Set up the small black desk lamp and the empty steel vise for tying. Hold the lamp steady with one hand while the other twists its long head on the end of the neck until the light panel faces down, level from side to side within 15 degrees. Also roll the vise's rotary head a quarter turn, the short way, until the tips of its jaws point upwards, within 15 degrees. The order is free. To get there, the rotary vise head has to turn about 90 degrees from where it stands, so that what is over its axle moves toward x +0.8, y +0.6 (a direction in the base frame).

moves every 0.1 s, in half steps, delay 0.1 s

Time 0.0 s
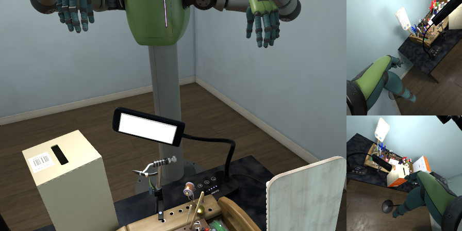C530 R438528430500600500508500400096t515488623i521606624m504606625r487607622l472604602e380517506 L560551457501600499491501600096t515512623i521394624m504394625r487393622l472396602e614543534

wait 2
Le496510495
Le494518492
Rt500501500i500499500m500499500r500499500l500499500 Lt500499500i500501500m500501500r500501500l500501500e493520490
R504506498494498501500t500505501i500495501m500495500r500495500l500497502 L496510493499496503500t500494501i500506501m500507500r500507500l500505503
R508514494487498500500t500504501i500494501 L493524486497492504500t500488501i500511501m500512500r500512500l500508504
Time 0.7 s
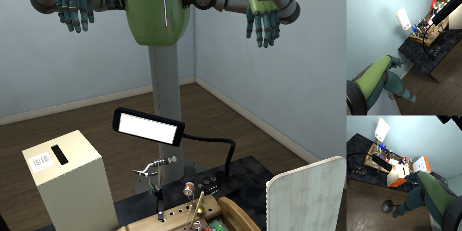C530 R438528430500600500508500400096t515489623i521604625m504606625r487606622l472603603e379518506 L560551457500600499491501600096t515511623i521396625m504394625r487394622l472397603e613546532

R513526489477496498500t500506501i500494501m500495500r500495500 L489540477496484506500t500485501i500514501m500512500r500512500
R517534485469494500500m500495500r500496500l500498501 L482552469494480510500t500487500i500512500m500512500r500512500l501507503e498506496
R519538484464494500500t500509502i500497501m500498500l500497502 L480558463492478511500t500488500i500511500m500512500r500512500l501507503e497506495
R519538484463492498500t500501500i500501500r500499500l501500500 L482560462493476512500t500487500i500511500m500512500r500512500l500511503e500494491
R519538484464492500500t500505501i500498500m500499500r500499500l500498501 L482558464493476512500t500489500i500512500m500512500r500512500l500514502e503478487
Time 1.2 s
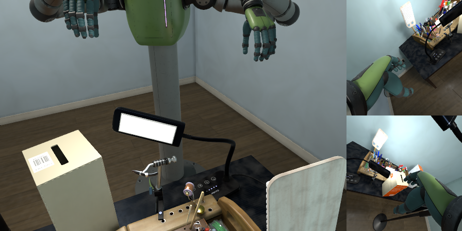C530 R443537425501595470514470406084t515499625i521597626m504599625r488599622l472599605e374529509 L555565448492599493471504596058t515489624i521417626m504416625r488416622l473410609e612546531

R519540484464494500500t500513501i500493501m500495500 L482558462492476511500i500502500m500501500r500505500l500508500e504462480
R522540485464494500500t501524500i500488501m500493500 L482558462492478511500t500502500i500501500m500501500r500501500l500503500e498478472
R519538484466492499500t500494499i500503499m500501500 L482556464492478511500t500499500i500502500m500503500r500502500l500501500e484532472
R519538484466492499500i500507499m500503500 L481558465494478510500t501488498i500509499m500506499r500503500l500503500
R518540482463494498500 L477562462494480510500t502471493i500517497m500509498
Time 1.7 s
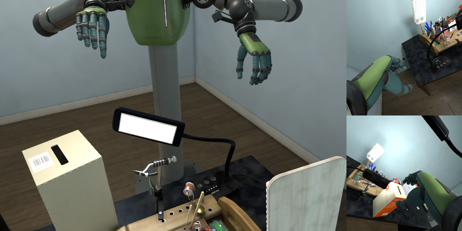C530 R448547419503581441520441421078t515503626i521595626m504597625r488598622l472598606e372544513 L550581437484597483451507587042t515481624i521425625m504423625r488423622l472420610e609549524

R518542482463494498500 L476562460494480510500t500498500i500502500m500501500
R518540482464492500500 L479562461493478508500t499510502i500494501
R518540482462492501500 L479562461493478508500
R517542480462494499500 L479562461493480508500
R519542480463494498500e543588528 L481560460493480508500i500499500
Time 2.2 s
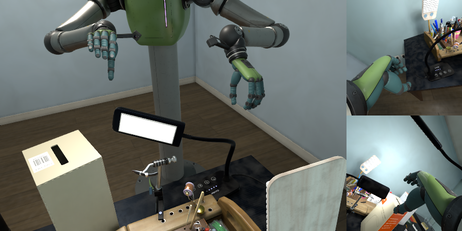C530 R454557413509555417524418448086t515496625i521598626m504597625r488598622l472598606e378566519 L544598426480594474434507575041t515481624i521425625m504425625r488424622l472422609e596571518

R519540480464494500500e555588531 L481560460494478510500
R517538480466494499500e566588535 L481556465494480510500
R512534483470496499500e563572529 L483548470495484507500
R510530484474498502500e548542516 L487542473495486504500
R510534480474498502500e530510494 L485544469495484507500
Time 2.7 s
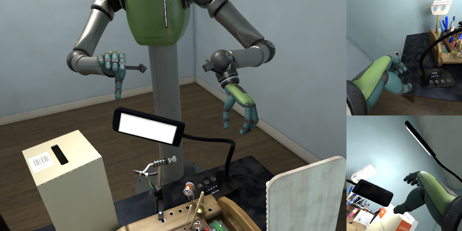C530 R458566408513530406527407474086t515496625i521598626m504597625r488598622l472598606e392585526 L539612416478591466422505563042t515481624i521425625m504425625r488424622l472422609e584583515

R517538476470494499500e516478470 L481552467494482510500
R523532469473492500500e520462455 L481554467493484508500
R525530456e541464451 L484548468495486507500
R521524452 L487538473496488506500
R514514455 L490528480496490506500
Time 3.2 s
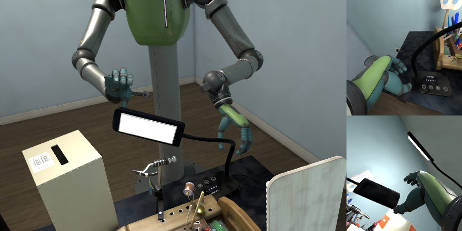C530 R464574398517514402527404491086t515496625i521598626m504597625r488598622l472598606e401577515 L535625407476588458414501551042t515481624i521425625m504425625r488424622l472422609e572590512

R506506471500500500500 L494516487
L497506495
hold
R500500500
hold
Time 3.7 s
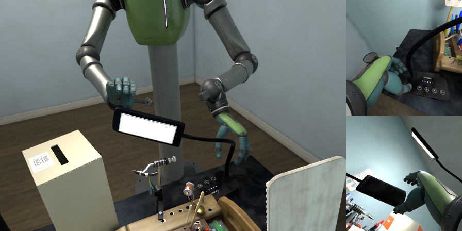C530 R464575394517514402527404492086t515496625i521598626m504597625r488598622l472598606e405575513 L534627406476587456413500549042t515481624i521425625m504425625r488424622l472422609e569591512

hold
R501506488t500503500i500496500m500495500r500495500l501498501 L498510492t500495500i500505500m500505500r500505500l500504500
R505512473 L498520483
R507512465498502501500t500503500m500495500r500495500l500497501 L496524482t500495500i500505500m500505500r500505500l500504500
R506510466t500503500i500497500m500495500r500495500l500496502e549466472 L495524485498500501500t500495500i500505500m500505500r500505500l500504500
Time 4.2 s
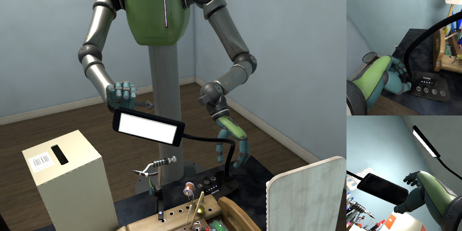C530 R465577389517513402528404492078t515500625i521594626m504592625r488593622l472595607e411571509 L533631403476587457413500549031t515476624i521430625m504430625r488429622l472426609e567592510

R505508469i500497500m500495500r500495500 L494522487t500496500i500505500m500505500r500505500l500505500
R504504471t500503500i500497500m500495500r500495500l500495502 L495520489t500496500i500505500m500505500r500505500l500505500
R504502480i500497500m500495500r500495500l500491502 L496516491t500495500i500506500m500505500r500505500l500505500
R503502487t500502500i500497500m500499500r500495500l500496501 L497510495t500495500i500505500m500505500r500505500l500505500
R501502493t500502500i500497500m500501500r500495500l500495500 L498504496t500495500i500506500m500505500r500505500l500506500
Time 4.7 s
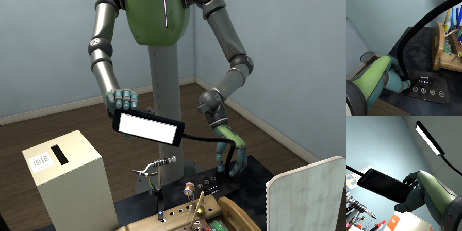C530 R466578383516512402528404493069t515503625i521589626m504587625r488585622l472587609e423565505 L532635400476586456413500549016t515469625i521438626m504438625r488438622l472434609e564593509

Rt500502500i500497500m500501500r499500500l500496500 Lt500495500i500506500m500505500r500505500l500506500
Rt500502500i500497500r500501500 Lt500495500i500506500m500505500r500505500l500506500
Rt500502500i500497500l500496500 Lt500495500i500501500m500505500r500505500l500506500
Rt500502500i500502500l500496500 Lt500498499i500503499m500501499r500507500l501507500
Rt500502500l500496500 Lt501486495i499509497m500503498
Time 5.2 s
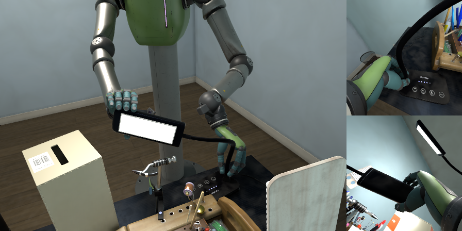C530 R466578383516513402528404492066t515506625i521587626m504588625r487586622l472580609e424565504 L532635400476586456413500549009t515466625i521441626m504442626r487445622l472443610e564593509

Rt500503500l500496500 Lt503475489i499516494m500506497
Ri500501500l500496500 Lm500507497
Rt500503500i500502500l500496500 Lt502476490i499516494m501508497l500501500
Rt500503500l500496500
Rl500496500 Lt503475489i498516493m501509496
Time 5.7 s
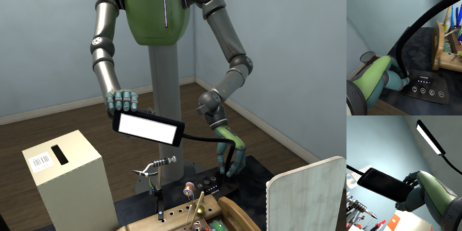C530 R466578383516513402528404492065t515509625i521590626m504588625r487587622l472574609e424565504 L532635400476586456413500549006t515463624i522443626m504442625r488448622l473447609e563593509

Rt500503500i500499500m500498500l500513500 L500496500t503474489i498517493
R500498500t501517498i500491500m500495499r500497500 L500492500t503474488
R500492509500504500500t502531494i500484499m500491499r500496500 L501484502500504500500t503472487i499518492e514490497
R496484520500508500500t502534492i500483499m500490499r501495500 L503478501500510500500t504469485i499520491m500511495
R494484538500514500500t502536491i499481498m500486498r501494500l501500500e432528520 L503476501498516501500i499521491
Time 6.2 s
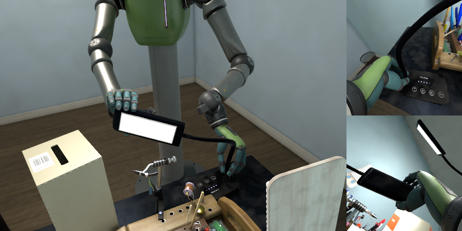C530 R465576385512513402528404490059t516513624i521587626m504588625r487585622l472587610e418567506 L532633400474587458415500553004t514462624i525446625m503441626r488448622l473447609e566591509

R495488554497520499500m500485498l500496500e435530525 L502484504499520503500t505468484m501513494r500502500l500501500
R496496560497522499500e453538532 L504490505501522502500
R496494560498524501500m500487498 L504494505500524500500t511467484
R498494559498524501500 L503494505498524501500
R500494560497524499500 L503496505498524501500
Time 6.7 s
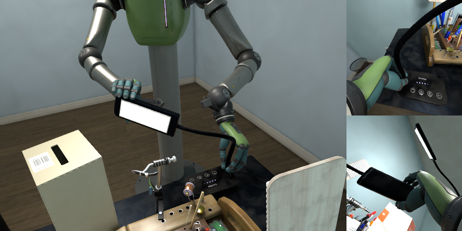C530 R464576400493514401526405485059t516512625i521586625m504586625r487584622l472583610e406578515 L532632401466587463427500568005t510463624i517446625m504441626r488450622l473448609e573588511

R500496560499524498500 L504494503500524500500
R503496556499522498500 L504494503500522500500
R503498543497516499500 L504498503499516503500
R502500526498510501500 L502502504501510502500
R501504511498506501500 L503510501500504500500t512466483i502517492
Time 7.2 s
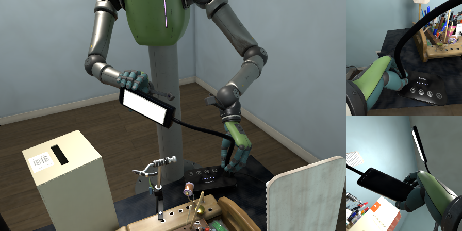C530 R464577413476514404523405480059t516512625i521586625m504586625r487584622l472583610e408587523 L532633402460587470440500580005t511464624i517446625m504441625r488450622l473448609e579585511

R500508504t500537490r500495499 L503516501
R501506502 L503522501
R499504498 L505522502
L504520503
hold
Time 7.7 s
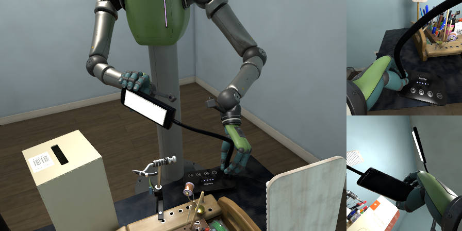C530 R465578413475513404523404481059t516512624i521586625m504586625r487583621l472583610e409588523 L532635401460586469441501580005t512464624i517447625m504442625r488450622l473448609e578586512

hold
hold
R499500498503502496500
R499500498508502494500
R499498498513504491500
R498498496519506489500
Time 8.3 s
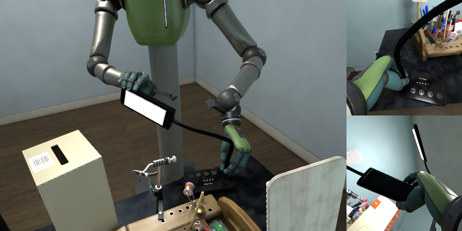C530 R464578413474521406518405474056t515513624i521586625m504583625r487581621l472583610e410589524 L531635401460586469441501580003t515463624i518448624m504443624r488450622l473448609e577586512

R500496496526510485500t502536491i499481498m500490498r501496500e519506502
R504492498530510483500i500480499m500493499r501496500e517498494 Li502513495m500510496
R504492498530510483500i500480498m500497500r500500501e513488485
R501494497528510484500t502530492r500503501e510482480
R501494497531510485500e510478475
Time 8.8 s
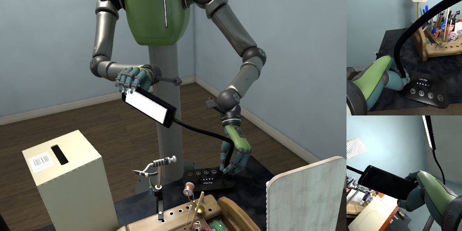C530 R464578413471546416501413452045t514519624i522583624m504576624r488579622l472583610e414587522 L531635401460586469441501580000t518462624i520450624m503444624r488450622l473448609e577586512

R503492496532510484500i498484499m500498499r500502500e509472473 Lt503467483i500510495
R501494497531510482500t503532490i499482498m500495499r500495499l500499500e510470471 L504516505
R501494497530510483500t504534489i499481498m500490499l500494500e509466469
R501492497530510483500i499483497m500491499l500490500e507464470 Li499508496
R501494497530510483500t504532488i499486498r500496500e509462469
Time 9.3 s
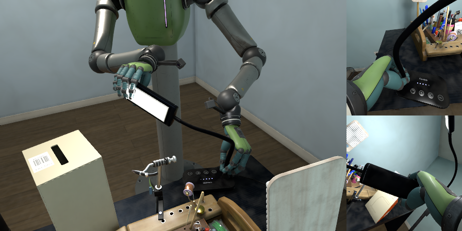C530 R465578413474574438481433428028t513524624i521570623m504566623r488575621l472575610e416579514 L531635401460586469441501581000t518461623i521450624m503443624r488450622l473448609e577586512

R500494496530510483500t505533488r500496500e510460471 Lt502468484m501511496
R500492496531510482500i500492500r500496500e510458471
R498492496531510482500r500496500e508456471
R498494496530510483500e507456474
R499494494528510484500t504524490i499495499r500497500e507456474 Lt501469484
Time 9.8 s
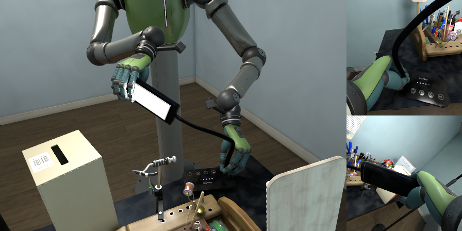C530 R465577413481591462466458416015t515534622i521564623m504565622r488569621l472573610e419567506 L531635402460586469441502581000t518461623i520450624m503443624r488450622l473448609e577586512

R499494494527510482500t504527488i499488497m500493499r500497499l501495500e508454476
R497494495527510482500t504524490r500497499l501493500e507454479
R497494495528510484500t503520491i500490497m500494499r500497500l500493500e508454480
R498496496524508486500t502517493i500488496m500496500l500494500e505456482 Lt500469484m502512495
R500496496520508486500t501515494i500486496e502460486
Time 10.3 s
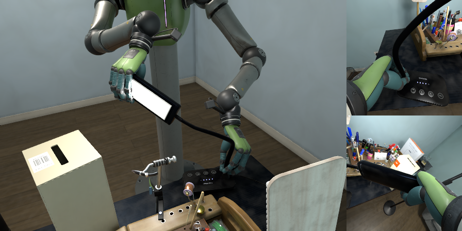C530 R465577413494599488454487412000t518546619i521561623m504557622r488565621l472565610e421555500 L531635401460586469441502580000t518461623i520450624m504443624r488450622l473448609e577586512

R498498496517506489500t500514494i500486495m500497500r500497500l500497500e504468489
R499498498514504493500t500514494i499484495m500497500l500497500e505476491
R499498498509502496500t500515493i499484494m500497500e502486495 Lt499469484
Rt501515493m500497500r500497500l500498500
Ri500485495l500498500
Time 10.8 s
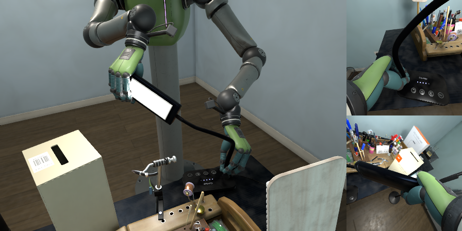C530 R465577413500600498450498413000t516548620i520559623m504553622r488562621l472560610e422549498 L531635401460586469440501580000t518461623i520450624m505443624r488450622l473448609e577586512

Rm500498499
R499500498t501512495i500488496r500499500 Lt498469484i500509497m500513495
Rt500504498i500496498m500499500r500501500l500501500
Rt500500499i499501500m500501501l500502500
Rt500499500i499501500m500502501r500503500l500503500 Lt497468484i499507497
Rt500499500i499502500m500503500r500503500l500503500
Rt500499500i500502500m500504500r500504500l500503500
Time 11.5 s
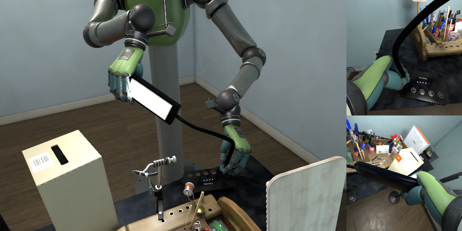C530 R465577413499600498450498413000t516545621i520561624m504554623r488563621l472562610e422549498 L531635402460586469440501580000t518461624i522450624m504443624r488450622l473448609e577586512

Rt500492501i500506500m500508501r500506500l500507500 L504516505
Rt499479503i501515501m500515502r500511501l500513500
Rt499468502i501523500m500516502r500513501l500515500
Rt500469502i501524500m500517502r500514501l500518500
Rt500477501i500519500m500519501r500516501l501514499
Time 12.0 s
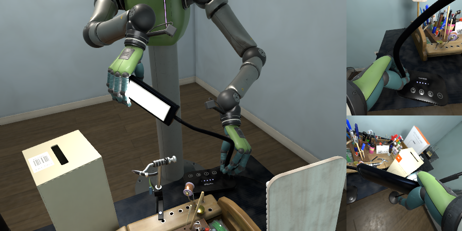C530 R465577413500600498450498413049t515515624i521585625m504573625r488578622l472580610e422549498 L532635401460586469440502580000t517461624i522450624m504442624r488450622l473448609e577586512

Rt500484501i500515501m500521501r500518500l501513498
Rt500488500i500511501m500519500r500517499l501510497
Rt500492500i500505500r500510499l500508497
Ri500499500l500506497 Lt496469483i499506497m500514494
Ri500497500
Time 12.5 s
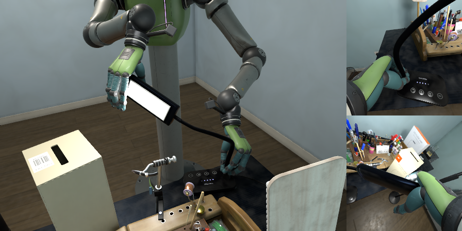C530 R465577413500600498450498413089t515495624i521600625m504598625r488599622l473595607e422549498 L532635401460586469440502580000t517461624i522450624m504442624r488450622l473448609e577586512

Rl499504498
R502500499 Lt499470484i498513493m502512495
R502498499e495490498
R505494497e496482495
R506490495e499480494
R510488493498498501500e502480495
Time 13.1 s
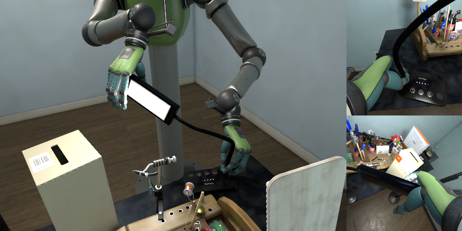C530 R465576412499600498450498413088t515495624i521598625m504598625r488599622l473595607e422546497 L532635401460586469440501580000t516461623i522451623m504441624r488450622l473448609e577586512

R511482490496496502500e504478494
R513480491494494505500e505476496
R514476493491494509500e504476494
R515478495488492512500e497476495
R517480494483488515500e489474496
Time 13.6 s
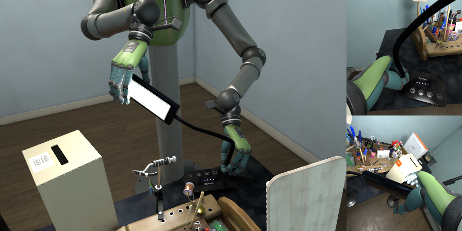C530 R469570410493599491456489411088t515495624i521598625m504598625r488599622l473595607e423540496 L532635401460586469440501580000t516461623i522451623m504441624r488450622l473448609e577586512

R514484497477486518500e480472496 Lt498470485i498511495m501513496
R513486498475484521500e476466496
R510490502475484521500e479468497
R509494505475486521500e482484500 Li500513493
R507498505473486522500e485504501
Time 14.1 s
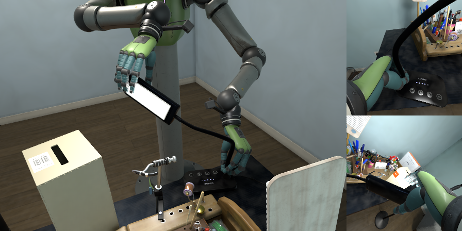C530 R471566409477591467473461412088t515495624i521598625m504598625r488599622l473595607e417533495 L531635401460586469440501580000t515460623i519451623m505441625r488450622l473448609e577586512

R507502505473486522500e486514503
R505506506472488520500 Li499511495m499514494
R504504507472488520500e487522504
R504506507473488522500e486538507
R501508506473488522500e485550510
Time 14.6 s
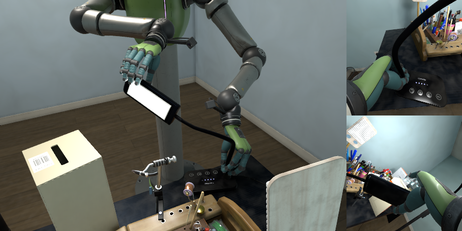C530 R472566410465573441495436423088t515495624i521598625m504598625r488599622l473595607e413539496 L532635401460586469440501580000t514460623i522453623m503441625r488450622l473448609e577586512

R500508504472488520500e484556512 Lm501515494l500501500
R500508504471488519500e486556516
R500508504469490519500e486556518
R498508501469490519500e489554519
R498510501469490519500e488554521
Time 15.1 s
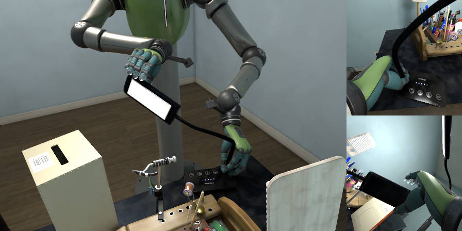C530 R472567411461550422514420442088t515495624i521598625m504598625r488599622l473595607e410553501 L532635401460586469441501580000t514460623i522453623m502441625r487450622l472449609e577586512

R496510500469490519500e488550521
R497510499469490519500e489532514
R497508499469490519500 Li498511495m503516493
R497508499469488518500
R496508495470490517500
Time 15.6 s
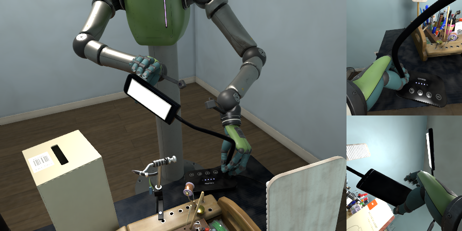C530 R471568411464515408536411472088t515495624i521598625m504598625r488599622l473595607e407561504 L532635401460586469440501580000t514460623i520452624m505441625r487450622l472449609e577586512

R496508495472492516500 Lt501470485i500513493
R498506496477492511500
R499504498482494509500
R499502498487496506500 L503516505503500501500
R499502498
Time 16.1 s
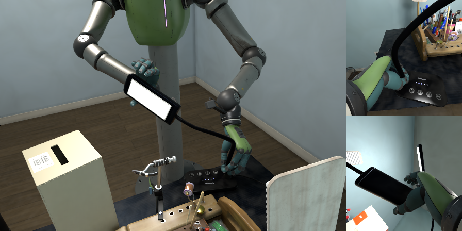C530 R471569410469493405547412491088t515495624i521598625m504598625r488599622l473595607e408562504 L532635401460586469440501580000t514461623i520453623m506441625r487450622l472449609e577586512

R499502498498498501500
hold
hold
R501504502500502500500t500503500i500497500m500498500r500497500l500496502e501514506 Lt502470485
R501508506499504498500t500505500i500495500m500495500r500495500l500494502e503524512
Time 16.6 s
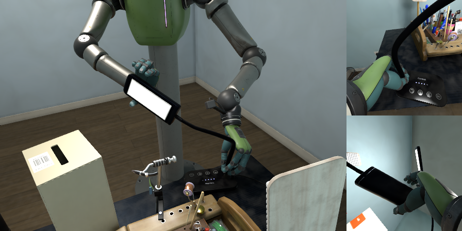C530 R471569410470491405548412493087t515496624i521598625m504598625r488599622l473594607e408563505 L532635401460586469441501580000t514461623i520453623m506441625r487450622l472449609e577586512

R500510509500506496500r500495500e505524511
R500508509t500504500i500496500m500495500r500495500l500496501e505520511
R501508506499502498500t500505500i500495500m500495500r500495500l500494500e503520510
R499506503499502498500m500495500r500495500e504516509
R501504502t500504500i500495500m500495500r500495500l500495500 Lt503470486r500501500
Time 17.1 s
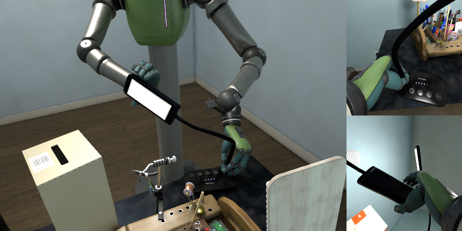C530 R470571412467492406545411492073t515503624i521590625m504590625r488591622l473585609e410568507 L532635402460586469441501580000t514461623i520453623m506441625r488450622l472449609e577586512

Rt500504500i500495500m500495500r500495500l499495500
Rt500504500i500495500m500495500r500495500l500495500
Rt500504500i500495500m500499500r500495500l500495500
Rt500504500i501500500m500501500r500495500l500495500
Rt500506500i500498500m500498500r500499500l500504500
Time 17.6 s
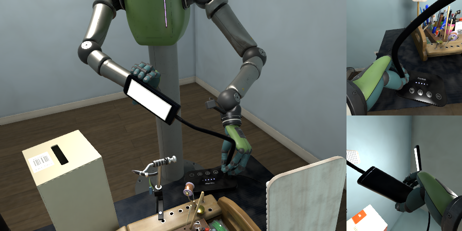C530 R470571412467492406545411492063t516507624i521585625m504586626r488584622l473577609e410568507 L532635401460586469441501580000t514460624i520453623m506441625r487451622l472449609e577586512

Rt500520498i500490499m500494499r500498500
Rt502533494i499483498m500490498r500496500
Rt502536493i499481498m500490498r500494500
Rt502537492i499479497m500487498l500499500 Lt504470485
Ri500479497l500497500
hold
R500500500
R500502500501502497500
R500502500504504494500e504516509
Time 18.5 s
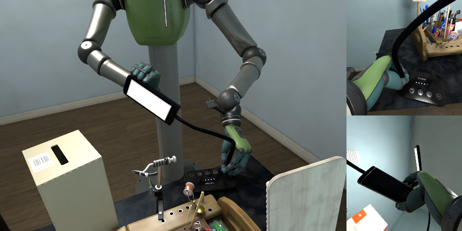C530 R470571412466492406544411491059t515510624i521583625m504584625r488584622l473579609e410569508 L532635401460586469441501581000t514460624i520453623m506441625r487451622l472449609e577586512

R499504503509506491500e505528515
R497508504514508487500
R496508502517512480500
R496508502521514479500e515508504
R496508502524514477500t504538491m500489498e514504502 Lt505471486m499516493r500501499
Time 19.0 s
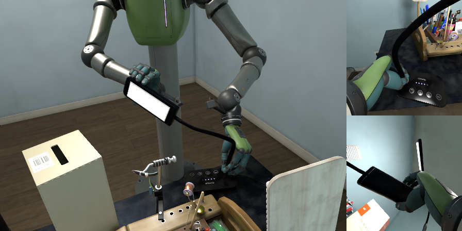C530 R470573413459505409533408480059t514509625i521582625m504584625r488584622l473579609e412574510 L532635402460586469441501581000t514460624i520453623m506442625r487451622l472449609e578586512

R496508502525514474500
R498506501525514474500
R497506499526514476500e516498497 Lm501515493
R497506499526512476500e512484488
R497504499526512476500e511478486
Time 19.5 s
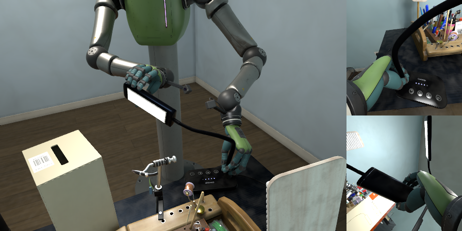C530 R468576415453534419510410457059t514509625i521582625m504584625r488584622l473579609e416573510 L532635402460586469441501581000t514460624i520453623m504442625r487451621l472449609e578586512

R497502499526512476500e513478485
R499502498529512477500t506539491i499481498e512474483
R498502496529512477500e512472483
R498502496529512477500e510470484
R498500496527510478500e509468482
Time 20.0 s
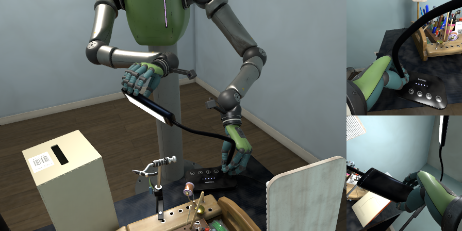C530 R468578415454560435488423437059t514509625i521582625m504584625r488584622l473579609e419566505 L532635402460586469441502581000t514460624i520453623m504442625r487451621l472449609e578586512

R498500496529510477500t507539491e509466482
R497500495529512477500e510466484
R497500495530512479500e510464484
R499498494530510479500e510462484
R499498494530510479500e511462486
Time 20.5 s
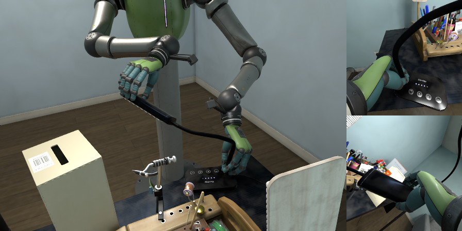C530 R467578415462582457469445422059t514509625i521582625m504584625r488584622l473579609e420557501 L532635402460586469441502581000t514460624i520453623m504442625r487451621l472449609e578586512

R499498494530510479500e511462486
R499500494531510481500e512460488
R499500494531510481500e514460488
R501500493531510481500e514460488
R502500495527508482500e513462491 Lt506471486i499513493
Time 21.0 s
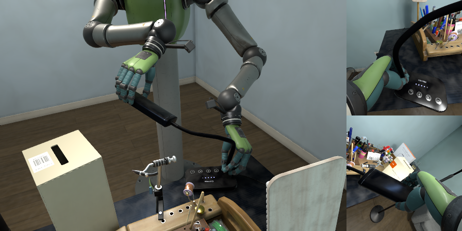C530 R467578415476596485454476415059t516509625i521582625m503583625r487584622l473579609e423546497 L532635402460586469441502581000t514460624i520453623m504442625r487451621l472449609e578586512

R502500495523506484500e512466492
R502500495520504486500e511472495
R503502496514504488500e509480496
R504502498
R504502498505500496500
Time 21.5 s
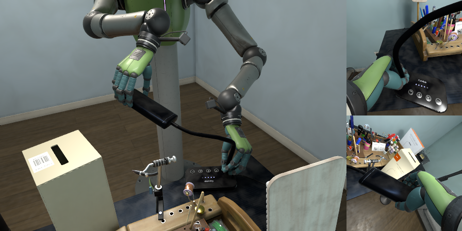C530 R467578415485599499449492415059t516509625i520583625m503583625r487583622l473579609e425540496 L532635402460586469441502581000t515460624i521453623m504442625r487451621l472449609e578586512

hold
hold
R504502498 L500506504
R503500496e502488499 L500494504
R504494494e501480497 L499486503503498501500
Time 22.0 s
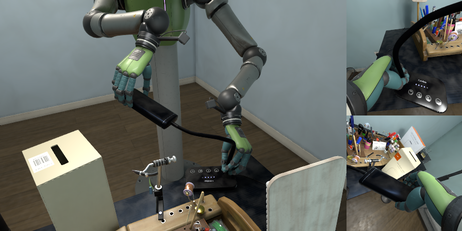C530 R467578414486599500449493414058t517510625i520583625m503583625r487583622l473579609e425539496 L532635402460587470441501580000t514460623i521453623m504442625r487450621l472449609e578585512

R500488491502496499500t502538491i500480497m501490499r500495499e501478497 L496480502501496502500
R499488485500492500500e501482497 L497480499499492503500
R497494481500492500500e502484499 L497482499499490503500
R499500485499494498500e502488499 L497490499499492503500
R500502491499496498500e500490500 L497496499499494503500
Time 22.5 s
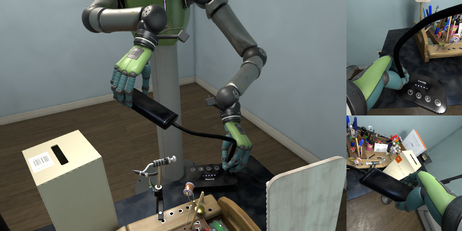C530 R466576411486599500453493412058t517510625i521583626m503584625r487584621l473579609e426534495 L532633402462587468436500577000t514460623i521453623m504442626r487450622l472449609e577586512

R500508496e500494500 L497506499
R502510499500498500500e500496500 L498512501
R501508502t500537491m501489499e497494499 L498514501500500500500
Re497494499 L499520503
L499520503
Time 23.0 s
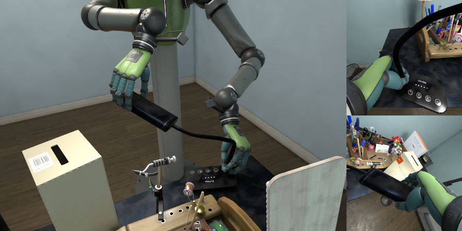C530 R466578410485599499455492411058t516510625i520583625m503584625r487584621l473579609e425532495 L532635402462587467435501576000t514460623i521453623m504442625r487451621l472449609e576587512

hold
hold
L502518504
R502500499500500500500 Lt508471486i498512494m501515492r501502500
hold
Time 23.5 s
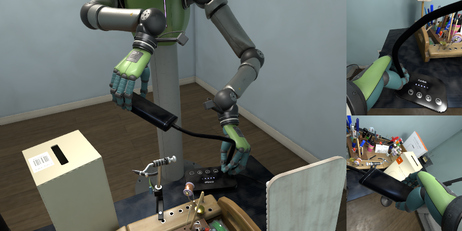C530 R466578410485599498455491411059t515510625i520583625m504584625r487584621l473579609e425532495 L532635401462586466435501576000t515460624i522453623m504442625r487451621l472449609e576587512

hold
hold
R502502499504500498500t501532494i500483498m501490499 L502508504501500502500t505475489i497510495m500513494
R502504499505500496500t500514499i500493500m500496500r500498500 L502500504500500500500t502489496i499504498m500506498r500501500
R504502500t500499500i500501500m500501500r500501500 L502498504t500501500i501499500m501500500r500499500
Rt500499500i500501500l500501500 L500498504t500502500i502498500m500499500l500499500
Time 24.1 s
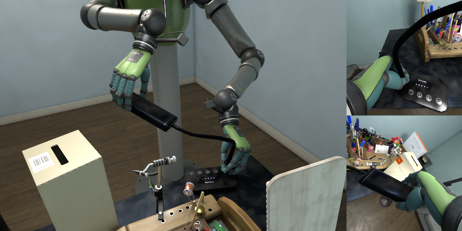C530 R466578410486599499455492411061t515508625i520584626m503585625r487585621l473579609e425532495 L532635402463586466435502576000t515461624i522452624m505441626r487450622l472449609e576587512

R503496501t500499500i500502500m500502500r500502500l500503500 L504498507501502502500t500503499i501497500m500499499r500498499l500497500
R501492502t501498500i500502500m500502500r500503500l500504500 L509496513500504500500t500503499i501497500m500499499r500497500l500496500
R503482501t500496500i500504500m500504500r500505500l500506500 L515492522502504499500t500505500i501495500m500497499r500495500l500494500
R503474501t500491499i500509500m500509500r500509500l501509500 L521484525502506499500t500511500i502486501m500490499r500487500l500486500
R504460503t500488499i501514500m500514500r501512500l500515496 L530466521501512497500t500514501i500480501m499484500r500482500l500483500
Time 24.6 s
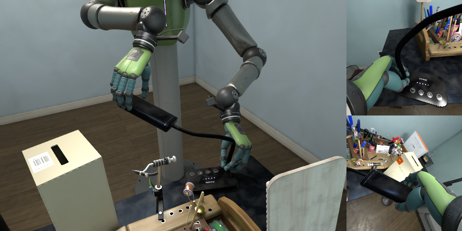C530 R467575410486599499455493411068t515505625i520588626m503589625r487589621l472585609e426530495 L534634405462587468438501578011t515467623i524445624m505438625r487446621l472443609e581585515

R503448505t500486499i501516499m500516500r501513500l500515494 L537444511501518497500t500512501i496477500m499487501r500486500l500488500
R487446520l499512495e468458498 L538424495504524498500i497487500m499495500r500489500l500490500
R467454536i500504499m501505499r500506500l500505498e436458500 L534412479504532500500i497497500m500501500r500493500l500493500
R449468550i500499500m501500500r500502500e415476504 L522404467503536501500i499503501
R443482557l500501500e409480509 L505402460502534499500r500498500
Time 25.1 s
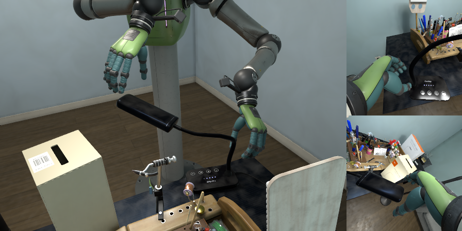C530 R461562417486599499455493411096t515490623i521605624m504606625r488605622l472602603e414522495 L543612404456588480460500592041t515480625i521424625m504425625r487425621l472423610e595568512

R440490559m500499500e410474515 L479408457497526495500i500502500
R441492558e418480518 L455418458490516489500
R449492550 L438428459487512486500
R456494542 L429434459485512487500
R467496532 L423436457486512489500
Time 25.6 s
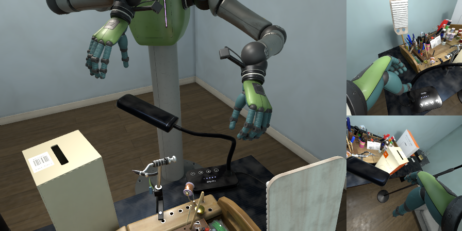C530 R447559432487599499455493411096t515490623i521604625m504605625r488605622l472604603e392518500 L531590393462590480477511597040t515481625i521426625m504425625r487425621l472423610e587564499

R477498522 L422438458487512486500
R488498512 L419448457487512486500
L414462457488512488500
R500500500 L411478459488520486500
L412492461490528485500
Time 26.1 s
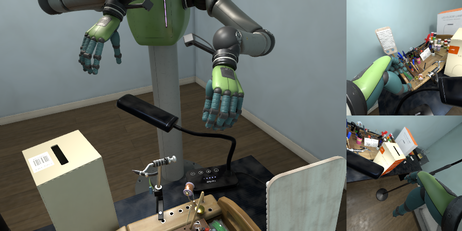C530 R444559435487599499455493411096t515490623i521604625m504605625r488605622l472604603e389518502 L511578382469592475489523597040t515481625i521426625m504425625r487425621l472423610e569563484

L413508463492530484500e436482460
L414520464494532483500
L415526468494532483500
L418530469492530484500
L425530470495518489500
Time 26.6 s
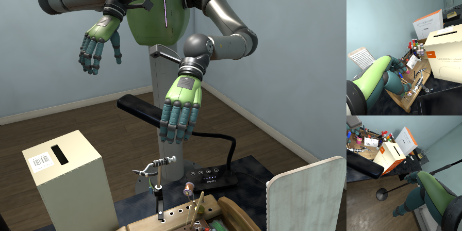C530 R444559435486599500455493411096t515490623i521604625m504605625r488605622l472604603e389518501 L487582372477595477522528593040t515481625i521426625m504425625r487425621l472423610e550559474

L436530474498506496500
L453526481
L471522485498500501500
L487512491
hold
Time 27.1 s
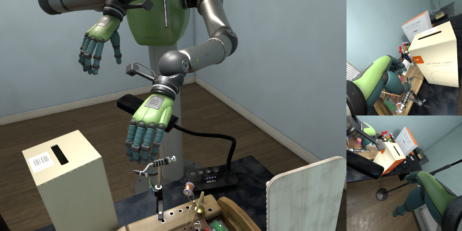C530 R444559435486599500455493411096t515490623i521604625m504605625r488605622l472604603e389518501 L474589367478595477529529591040t515481625i521426625m504425625r487425621l472423610e536557472

hold
L498512496t500497500i500502500m500503500r500502500l500501500
L497524490498500501500t500495500i500505500m500505500r500505500l500504500
L495530489t500495500m500505500
L496530491498500501500t500495500i500505500m500505500r500505500l500504500
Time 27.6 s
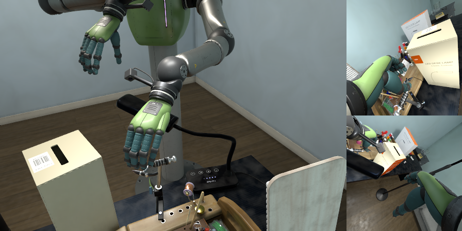C530 R444559435486599500455493411096t515490623i521604625m504605625r488605622l472604603e389518501 L473593365478595476529530591033t515477625i521429625m504429625r487428621l472425610e533558472

L496526493t500496500i500505500m500505500r500504500l500504500
L496522495t500496500i500505500m500505500r500504500l500504500
L496516495t500495500i500505500m500505500r500504500l500505500
L498512496t500495500i500505500m500505500r500504500l500505500
L499506498t500495500i500505500m500505500r500504500l500506500
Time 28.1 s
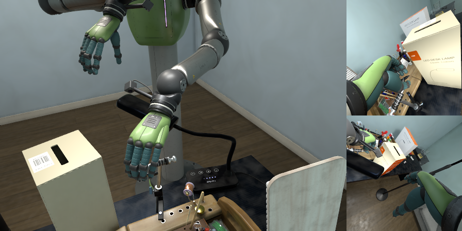C530 R444559435486599500455493411096t515490623i521604625m504605625r488605622l472604603e389518502 L472599363478594476529530591017t515470625i521437625m504437625r487435621l472433610e529559472

Lt500495500i500505500m500505500r500504500l500506500
Lt500495500i500505500m500505500r500504500l500506500
Lt499495500i500505500m500505500r500505500l501506500
Lt499495500i500505500m500505500r500505500l501506500
Lt500500499i500505500m500505500r500505500l500506500
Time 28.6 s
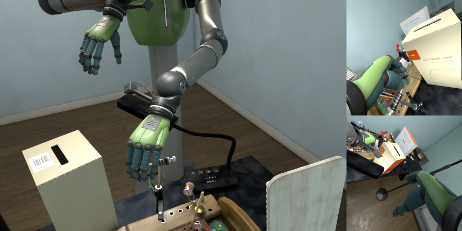C530 R444559435487599500455493411096t515490623i521604625m504605625r488605622l472604603e389518501 L472600363478594475529530591005t515464625i521444626m504444626r487441621l472441610e529559472

Lt500494498i500502499m500502499r500507500l500506500
Lt502485494i500506497m500503497r500507500
Lt502476490i499510495m500505496r501506499
L502500499504500507500t503474489i499511495m500507496r501505498
L501500497507500514500t502477490r501506497
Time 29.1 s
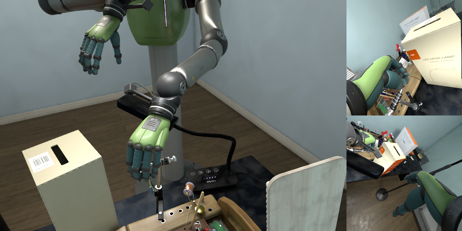C530 R444559435487599500455493411096t515490623i521604625m504605625r488605622l472604603e389518501 L472600363476594477528530591000t515456622i521448624m504449623r488449622l472448610e529559472

L503500496511498522500m500503499
L504502498515496526500t503482492r500501500
L504504498516494528500i499511496
L504504498517492530500t503482492
L504504498518492527500i499512495m501503499r500501500l500501500
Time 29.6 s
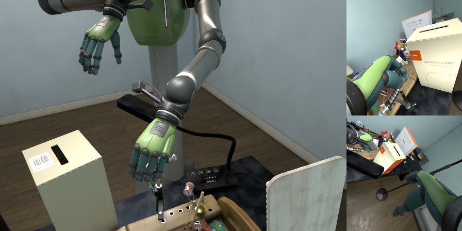C530 R444559435487599500455493411096t515490623i521604625m504605625r488605622l472604603e389518501 L472601364458589486520524595000t515455622i521448625m504450623r488452621l472448610e527558472

L504504498519490526500t503482492
L503504501519488524500
L503504501519488524500r500501500
L503506501520486523500t503481491l500501500
L504504503521484521500m500504498r500501500
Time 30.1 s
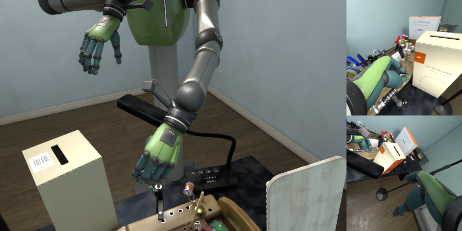C530 R444559435486599500455493411096t515490623i521604625m504605625r488605622l472604603e389518502 L471602364438578496506510599000t515454622i521447625m504449624r488453621l472449610e524556472

L504504503520484519500t502489495i500509496m500502499
L502506504522484518500t502493498i500507498m500501500
L500504504523484515500t502491497i499509497
L501504506522484514500t502489495m500502499
L499504507519486511500t502487494i499512495m500503498r500501500
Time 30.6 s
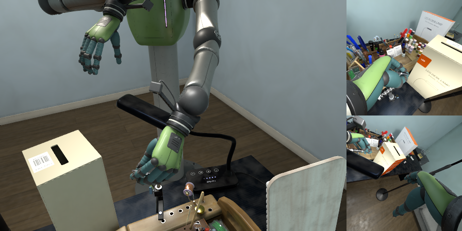C530 R444559435487599500455494411096t515490623i521604625m504605625r488605622l472604603e389518502 L471602365425566500489487599000t515453622i521445626m504449624r488454621l472450610e524556471

L500506504517488507500t503485493i499514494m500504498
Lt503484492i499515494
L501502502503498501500t503484492m501504498
Lt503484492m501505498
Li497515494
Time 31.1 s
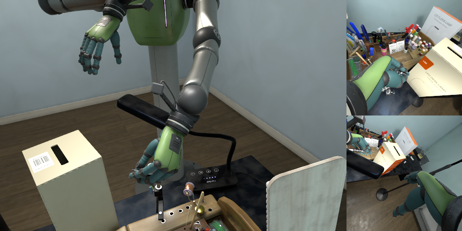C530 R444559435487599500455494411096t515490623i521604625m504605625r488605622l472604603e389518502 L471603366423563501484479596000t515451621i523446626m504449624r488455621l472450610e523555471

L500500500
hold
hold
hold
L501500502t502486493i497513494m500504498
L502502504t501494497i498505498m500502499
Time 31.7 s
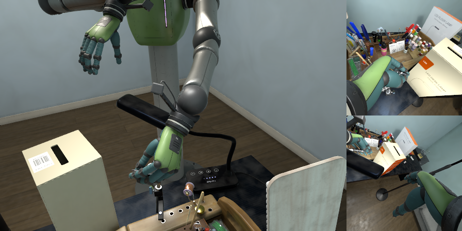C530 R444559435487599500455494411096t515490623i521604625m504605625r488605622l472604603e389518502 L471603366423563501484479596000t515451621i523446626m504450624r488455621l472450610e523555471

Lt500501500i500499500m500499500
L503502501497502499500r500499500l500499500
L502502499495504498500t500502500i501500500m500498500r500497500l500497500
L502500499491506495500t500502500i500499500m500498500r500496500l500496500
L501498497488508493500t500505500i500496499m500495500r500494500l500495500
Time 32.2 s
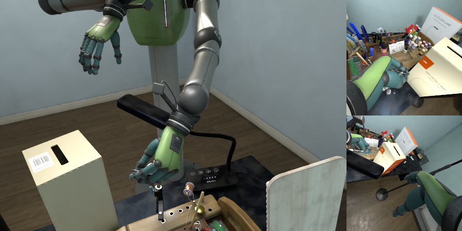C530 R444559435487599500455493411096t515490623i521604625m504605625r488605622l472604603e389518502 L471603366423564501486482597000t516454622i524443626m504448624r488453620l472448610e524556472

L501498497484512490500t499514502i499489499m500491500r500487501l500489500
L499496498480516487500t499517502i498488499m500486501r500483501l500484500
L499496498478518486500t499515502i498492500r500488500l500488500
L501496497476518483500r500491500l501492499
L501494497477518480500t500504501i499500500l500497499
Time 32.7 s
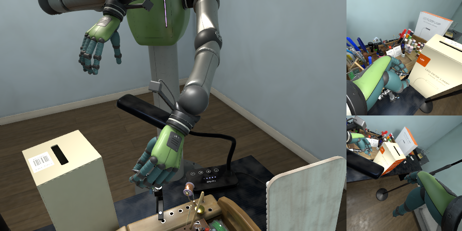C530 R444559435487599500455493411096t515490623i521604625m504605625r488605622l472604603e389518501 L472602365431572499498500600024t515471624i522431625m504433625r488435621l472432610e525557472

L499492498479516479500m500499500l500498500
L499492498479516479500t500501500
L497494499480514477500
L497492499479512475500
L498492501479510475500
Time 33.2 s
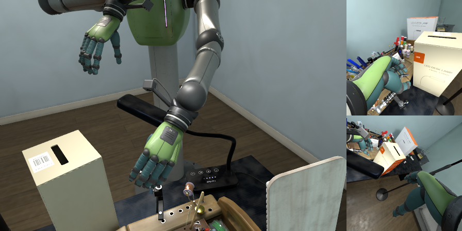C530 R444559435487599500455493411096t515490623i521604625m504605625r488605622l472604603e389518501 L472601364447584491515519597028t515474624i521431625m504432625r488432621l472429609e527559472

L498492501481508474500
L496494502484508477500
L496494502488506479500
L498496501490502485500
L498496501492500488500
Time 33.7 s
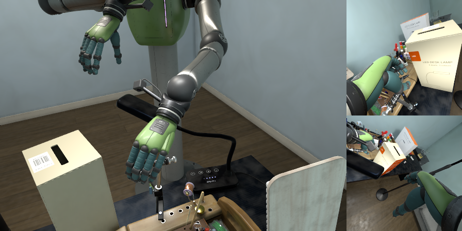C530 R444559435487599500455493411096t515490623i521604625m504605625r488605622l472604603e389518501 L472599364467592480527530591028t515474624i521431625m504432625r488432621l472429609e530560473

hold
hold
hold
L501498502t500496500i500504500m500505500r500504500l500505500
hold
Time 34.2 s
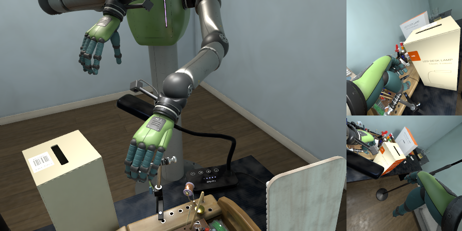C530 R444559435487599500455493411096t515490623i521604625m504605625r488605622l472604603e389518501 L472599364469593478528531591026t515474624i521432625m504433625r488432621l472430609e531561473

L503498501t500496500i500504500m500505500r500504500l500505500
L503498501t500496500i500505500m500505500r500504500l500506500
Lm500505500r500504500l500506500
L500498500t500497500i500505500m500505500r500504500l500506500
Lt500497500i500505500m500505500r500504500l500506500
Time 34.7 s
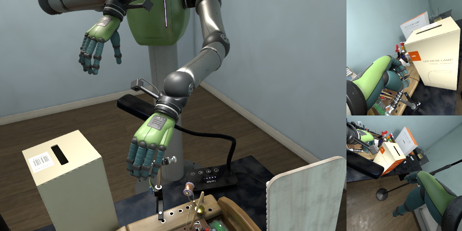C530 R444559435487599500455493411096t515490623i521604625m504605625r488605622l472604603e389518501 L473598364469593478528531591012t515468624i521440625m504441626r488440621l472441610e531561473

Lt500496500i500505500m500503500r500504500l500506500
Lt500496500i500505500m500500499r500504500l501506500
Lt500496500i500505500r500504500
Lt500496500i500501499r500504500
Lt500499500i500502499r500505500
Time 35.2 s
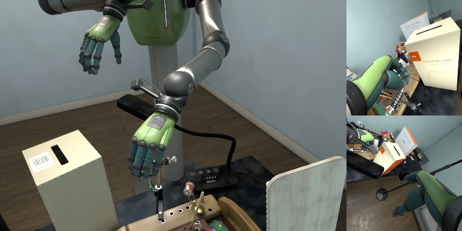C530 R444559435487599500455493411096t515490623i521604625m504605625r488605622l472604603e389518501 L473598364469593478528531591006t515463624i521444626m504441625r487444622l473447610e531561473

Lt501491497i499507497m500503499r500501499
L500504500504500507500t502482493i499512496m500505498r500503499
L502506499508500516500t502484494i499510497
L504510498511498523500t501492497i500506498m500502500r500501500
L502512499515494526500t500497499i500504498m500501500
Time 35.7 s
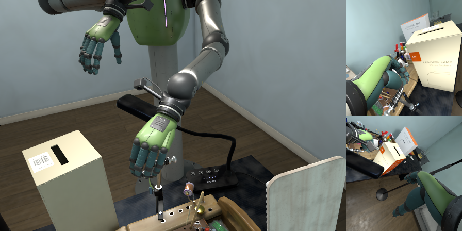C530 R444559435486599500455493411096t515490623i521604625m504605625r488605622l472604603e389518501 L473599364460590483524529593002t515461624i521446626m504443624r487447621l473447610e531561473

L502512499518492527500r500501500
L503514501518490527500r500501500
L503512501519488526500t500495499
L501514502521486525500t500495498
L499512503522484523500
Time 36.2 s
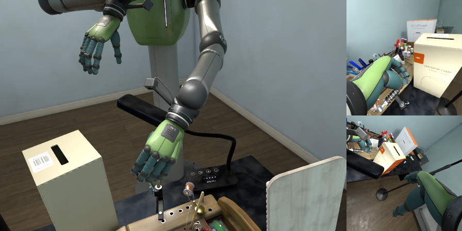C530 R444559435486599500455493411096t515490623i521604625m504605625r488605622l472604603e389518501 L473600365438578493507515599002t515462624i522446625m504443625r487447622l473447610e528561473

L499512503523484520500
L497512504523484520500
L498512505524482517500
L498510505525482515500
L498510505527482514500
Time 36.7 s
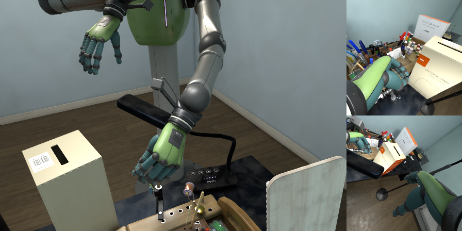C530 R444559435486599500455493411096t515490623i521604625m504605625r488605622l472604603e389518501 L472601366427568498492495600002t515461623i522446625m504443625r487447622l473447610e528561473

L496510506523486511500t500496499i499504499r501502499
L495508504519490506500
L495506503511494504500
L496506502
hold
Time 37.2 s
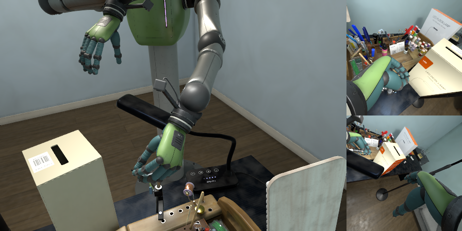C530 R444559435486599500455493411096t515490623i521604625m504605625r488605622l472604603e389518501 L472601367423564500485481597002t515461623i521446625m504443625r488447621l473447610e528560473

hold
L500500500500500500500
hold
hold
Lt500497499i500503499
L500500500
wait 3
Lt500498500i500502500
L498504501t500499500i500501500
L496506502502500499500t500501500i500499500m500499500r500499500l500499500
L494506501t500501500i500498500m500498500r500498500l500498500
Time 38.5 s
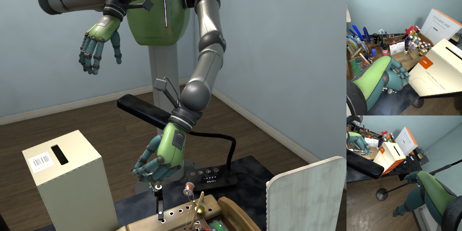C530 R444559435486599500455493411096t515490623i521604625m504605625r488605622l472604603e389518501 L473601367423564500485481597002t515462624i521446626m504444625r488448621l473447610e528560473

L496506500t500502500i500498500m500497500r500497500l500497500
Lt500502500i500498500m500497500r500497500l500497500
Lt500507500i500491499m500494500r500495500l500492500
Lt500515500i500485499m500489500r500482500l500487500
L500500500t500516501i500484500m500487501r500485501l500485500
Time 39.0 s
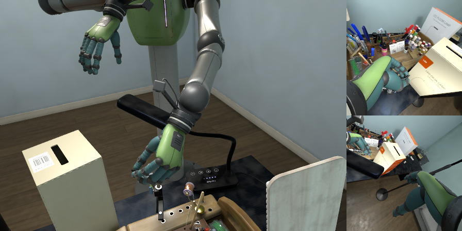C530 R444559435487599500455493411096t515490623i521604625m504605625r488605622l472604603e389518502 L472602367423564501485481597014t515468624i521439625m504438624r488443621l473441610e527559473

Lt500510501m500490501r500489501
Lr500493500l500490500
Lt500501500
hold
hold
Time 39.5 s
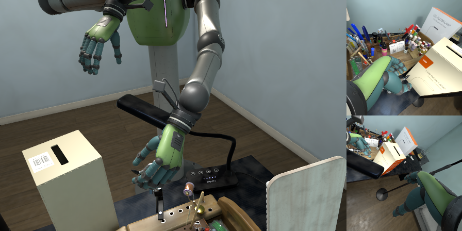C530 R444559435487599500455493411096t515490623i521604625m504605625r488605622l472604603e389518502 L472602367423564501485481597040t515480625i521426625m504426625r488425621l473424610e527559473

hold
L500498500
L502496499
L505492497
L507486496
L509478496
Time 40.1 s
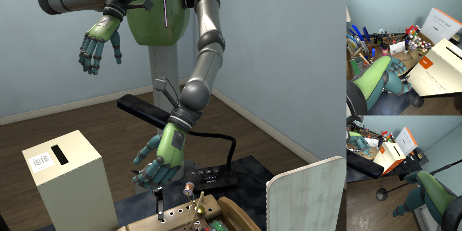C530 R444559435487599500455493411096t515490623i521604625m504605625r488605622l472604603e389518501 L473600366423564501485481597040t515481624i521426625m504426625r488425621l473423610e528559472

L511466495
L506446495
L499432498
L500426500
L504428500
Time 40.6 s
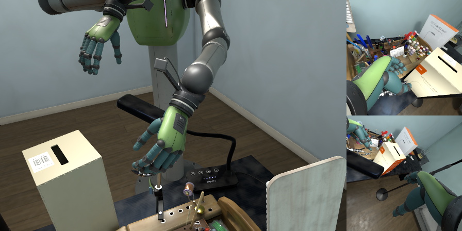C530 R444559435487599500455494411096t515490623i521604625m504605625r488605622l472604603e389518501 L474583366423564500485481597040t515481624i521426625m504426625r488425621l473423610e532556471

L504444500
L503460501
L500480500
hold
hold
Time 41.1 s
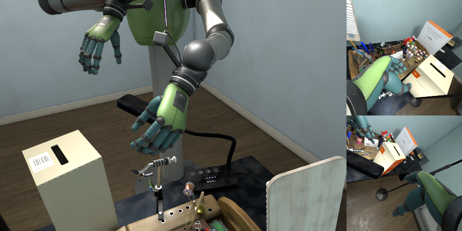C530 R444559435487599500455493411096t515490623i521604625m504605625r488605622l472604603e389518501 L475576366423564501485481597040t515481624i521426625m504426625r488425621l473423610e534553470

hold
hold
hold
hold
hold
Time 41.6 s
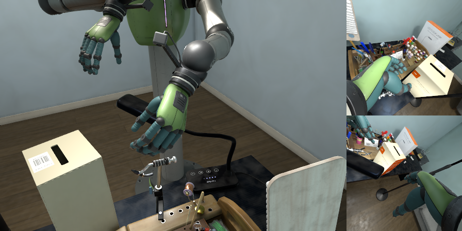C530 R444559435487599500455493411096t515490623i521604625m504605625r488605622l472604603e389518501 L475576366423564501485481597040t515481624i521426625m504426625r488425621l473423610e534553470

hold
hold
hold
hold
hold
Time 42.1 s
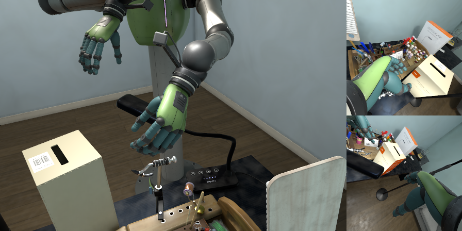C530 R444559435487599500455493411096t515490623i521604625m504605625r488605622l472604603e389518501 L475576366423564501485481597040t515481624i521426625m504426625r488425621l473423610e534553470

done
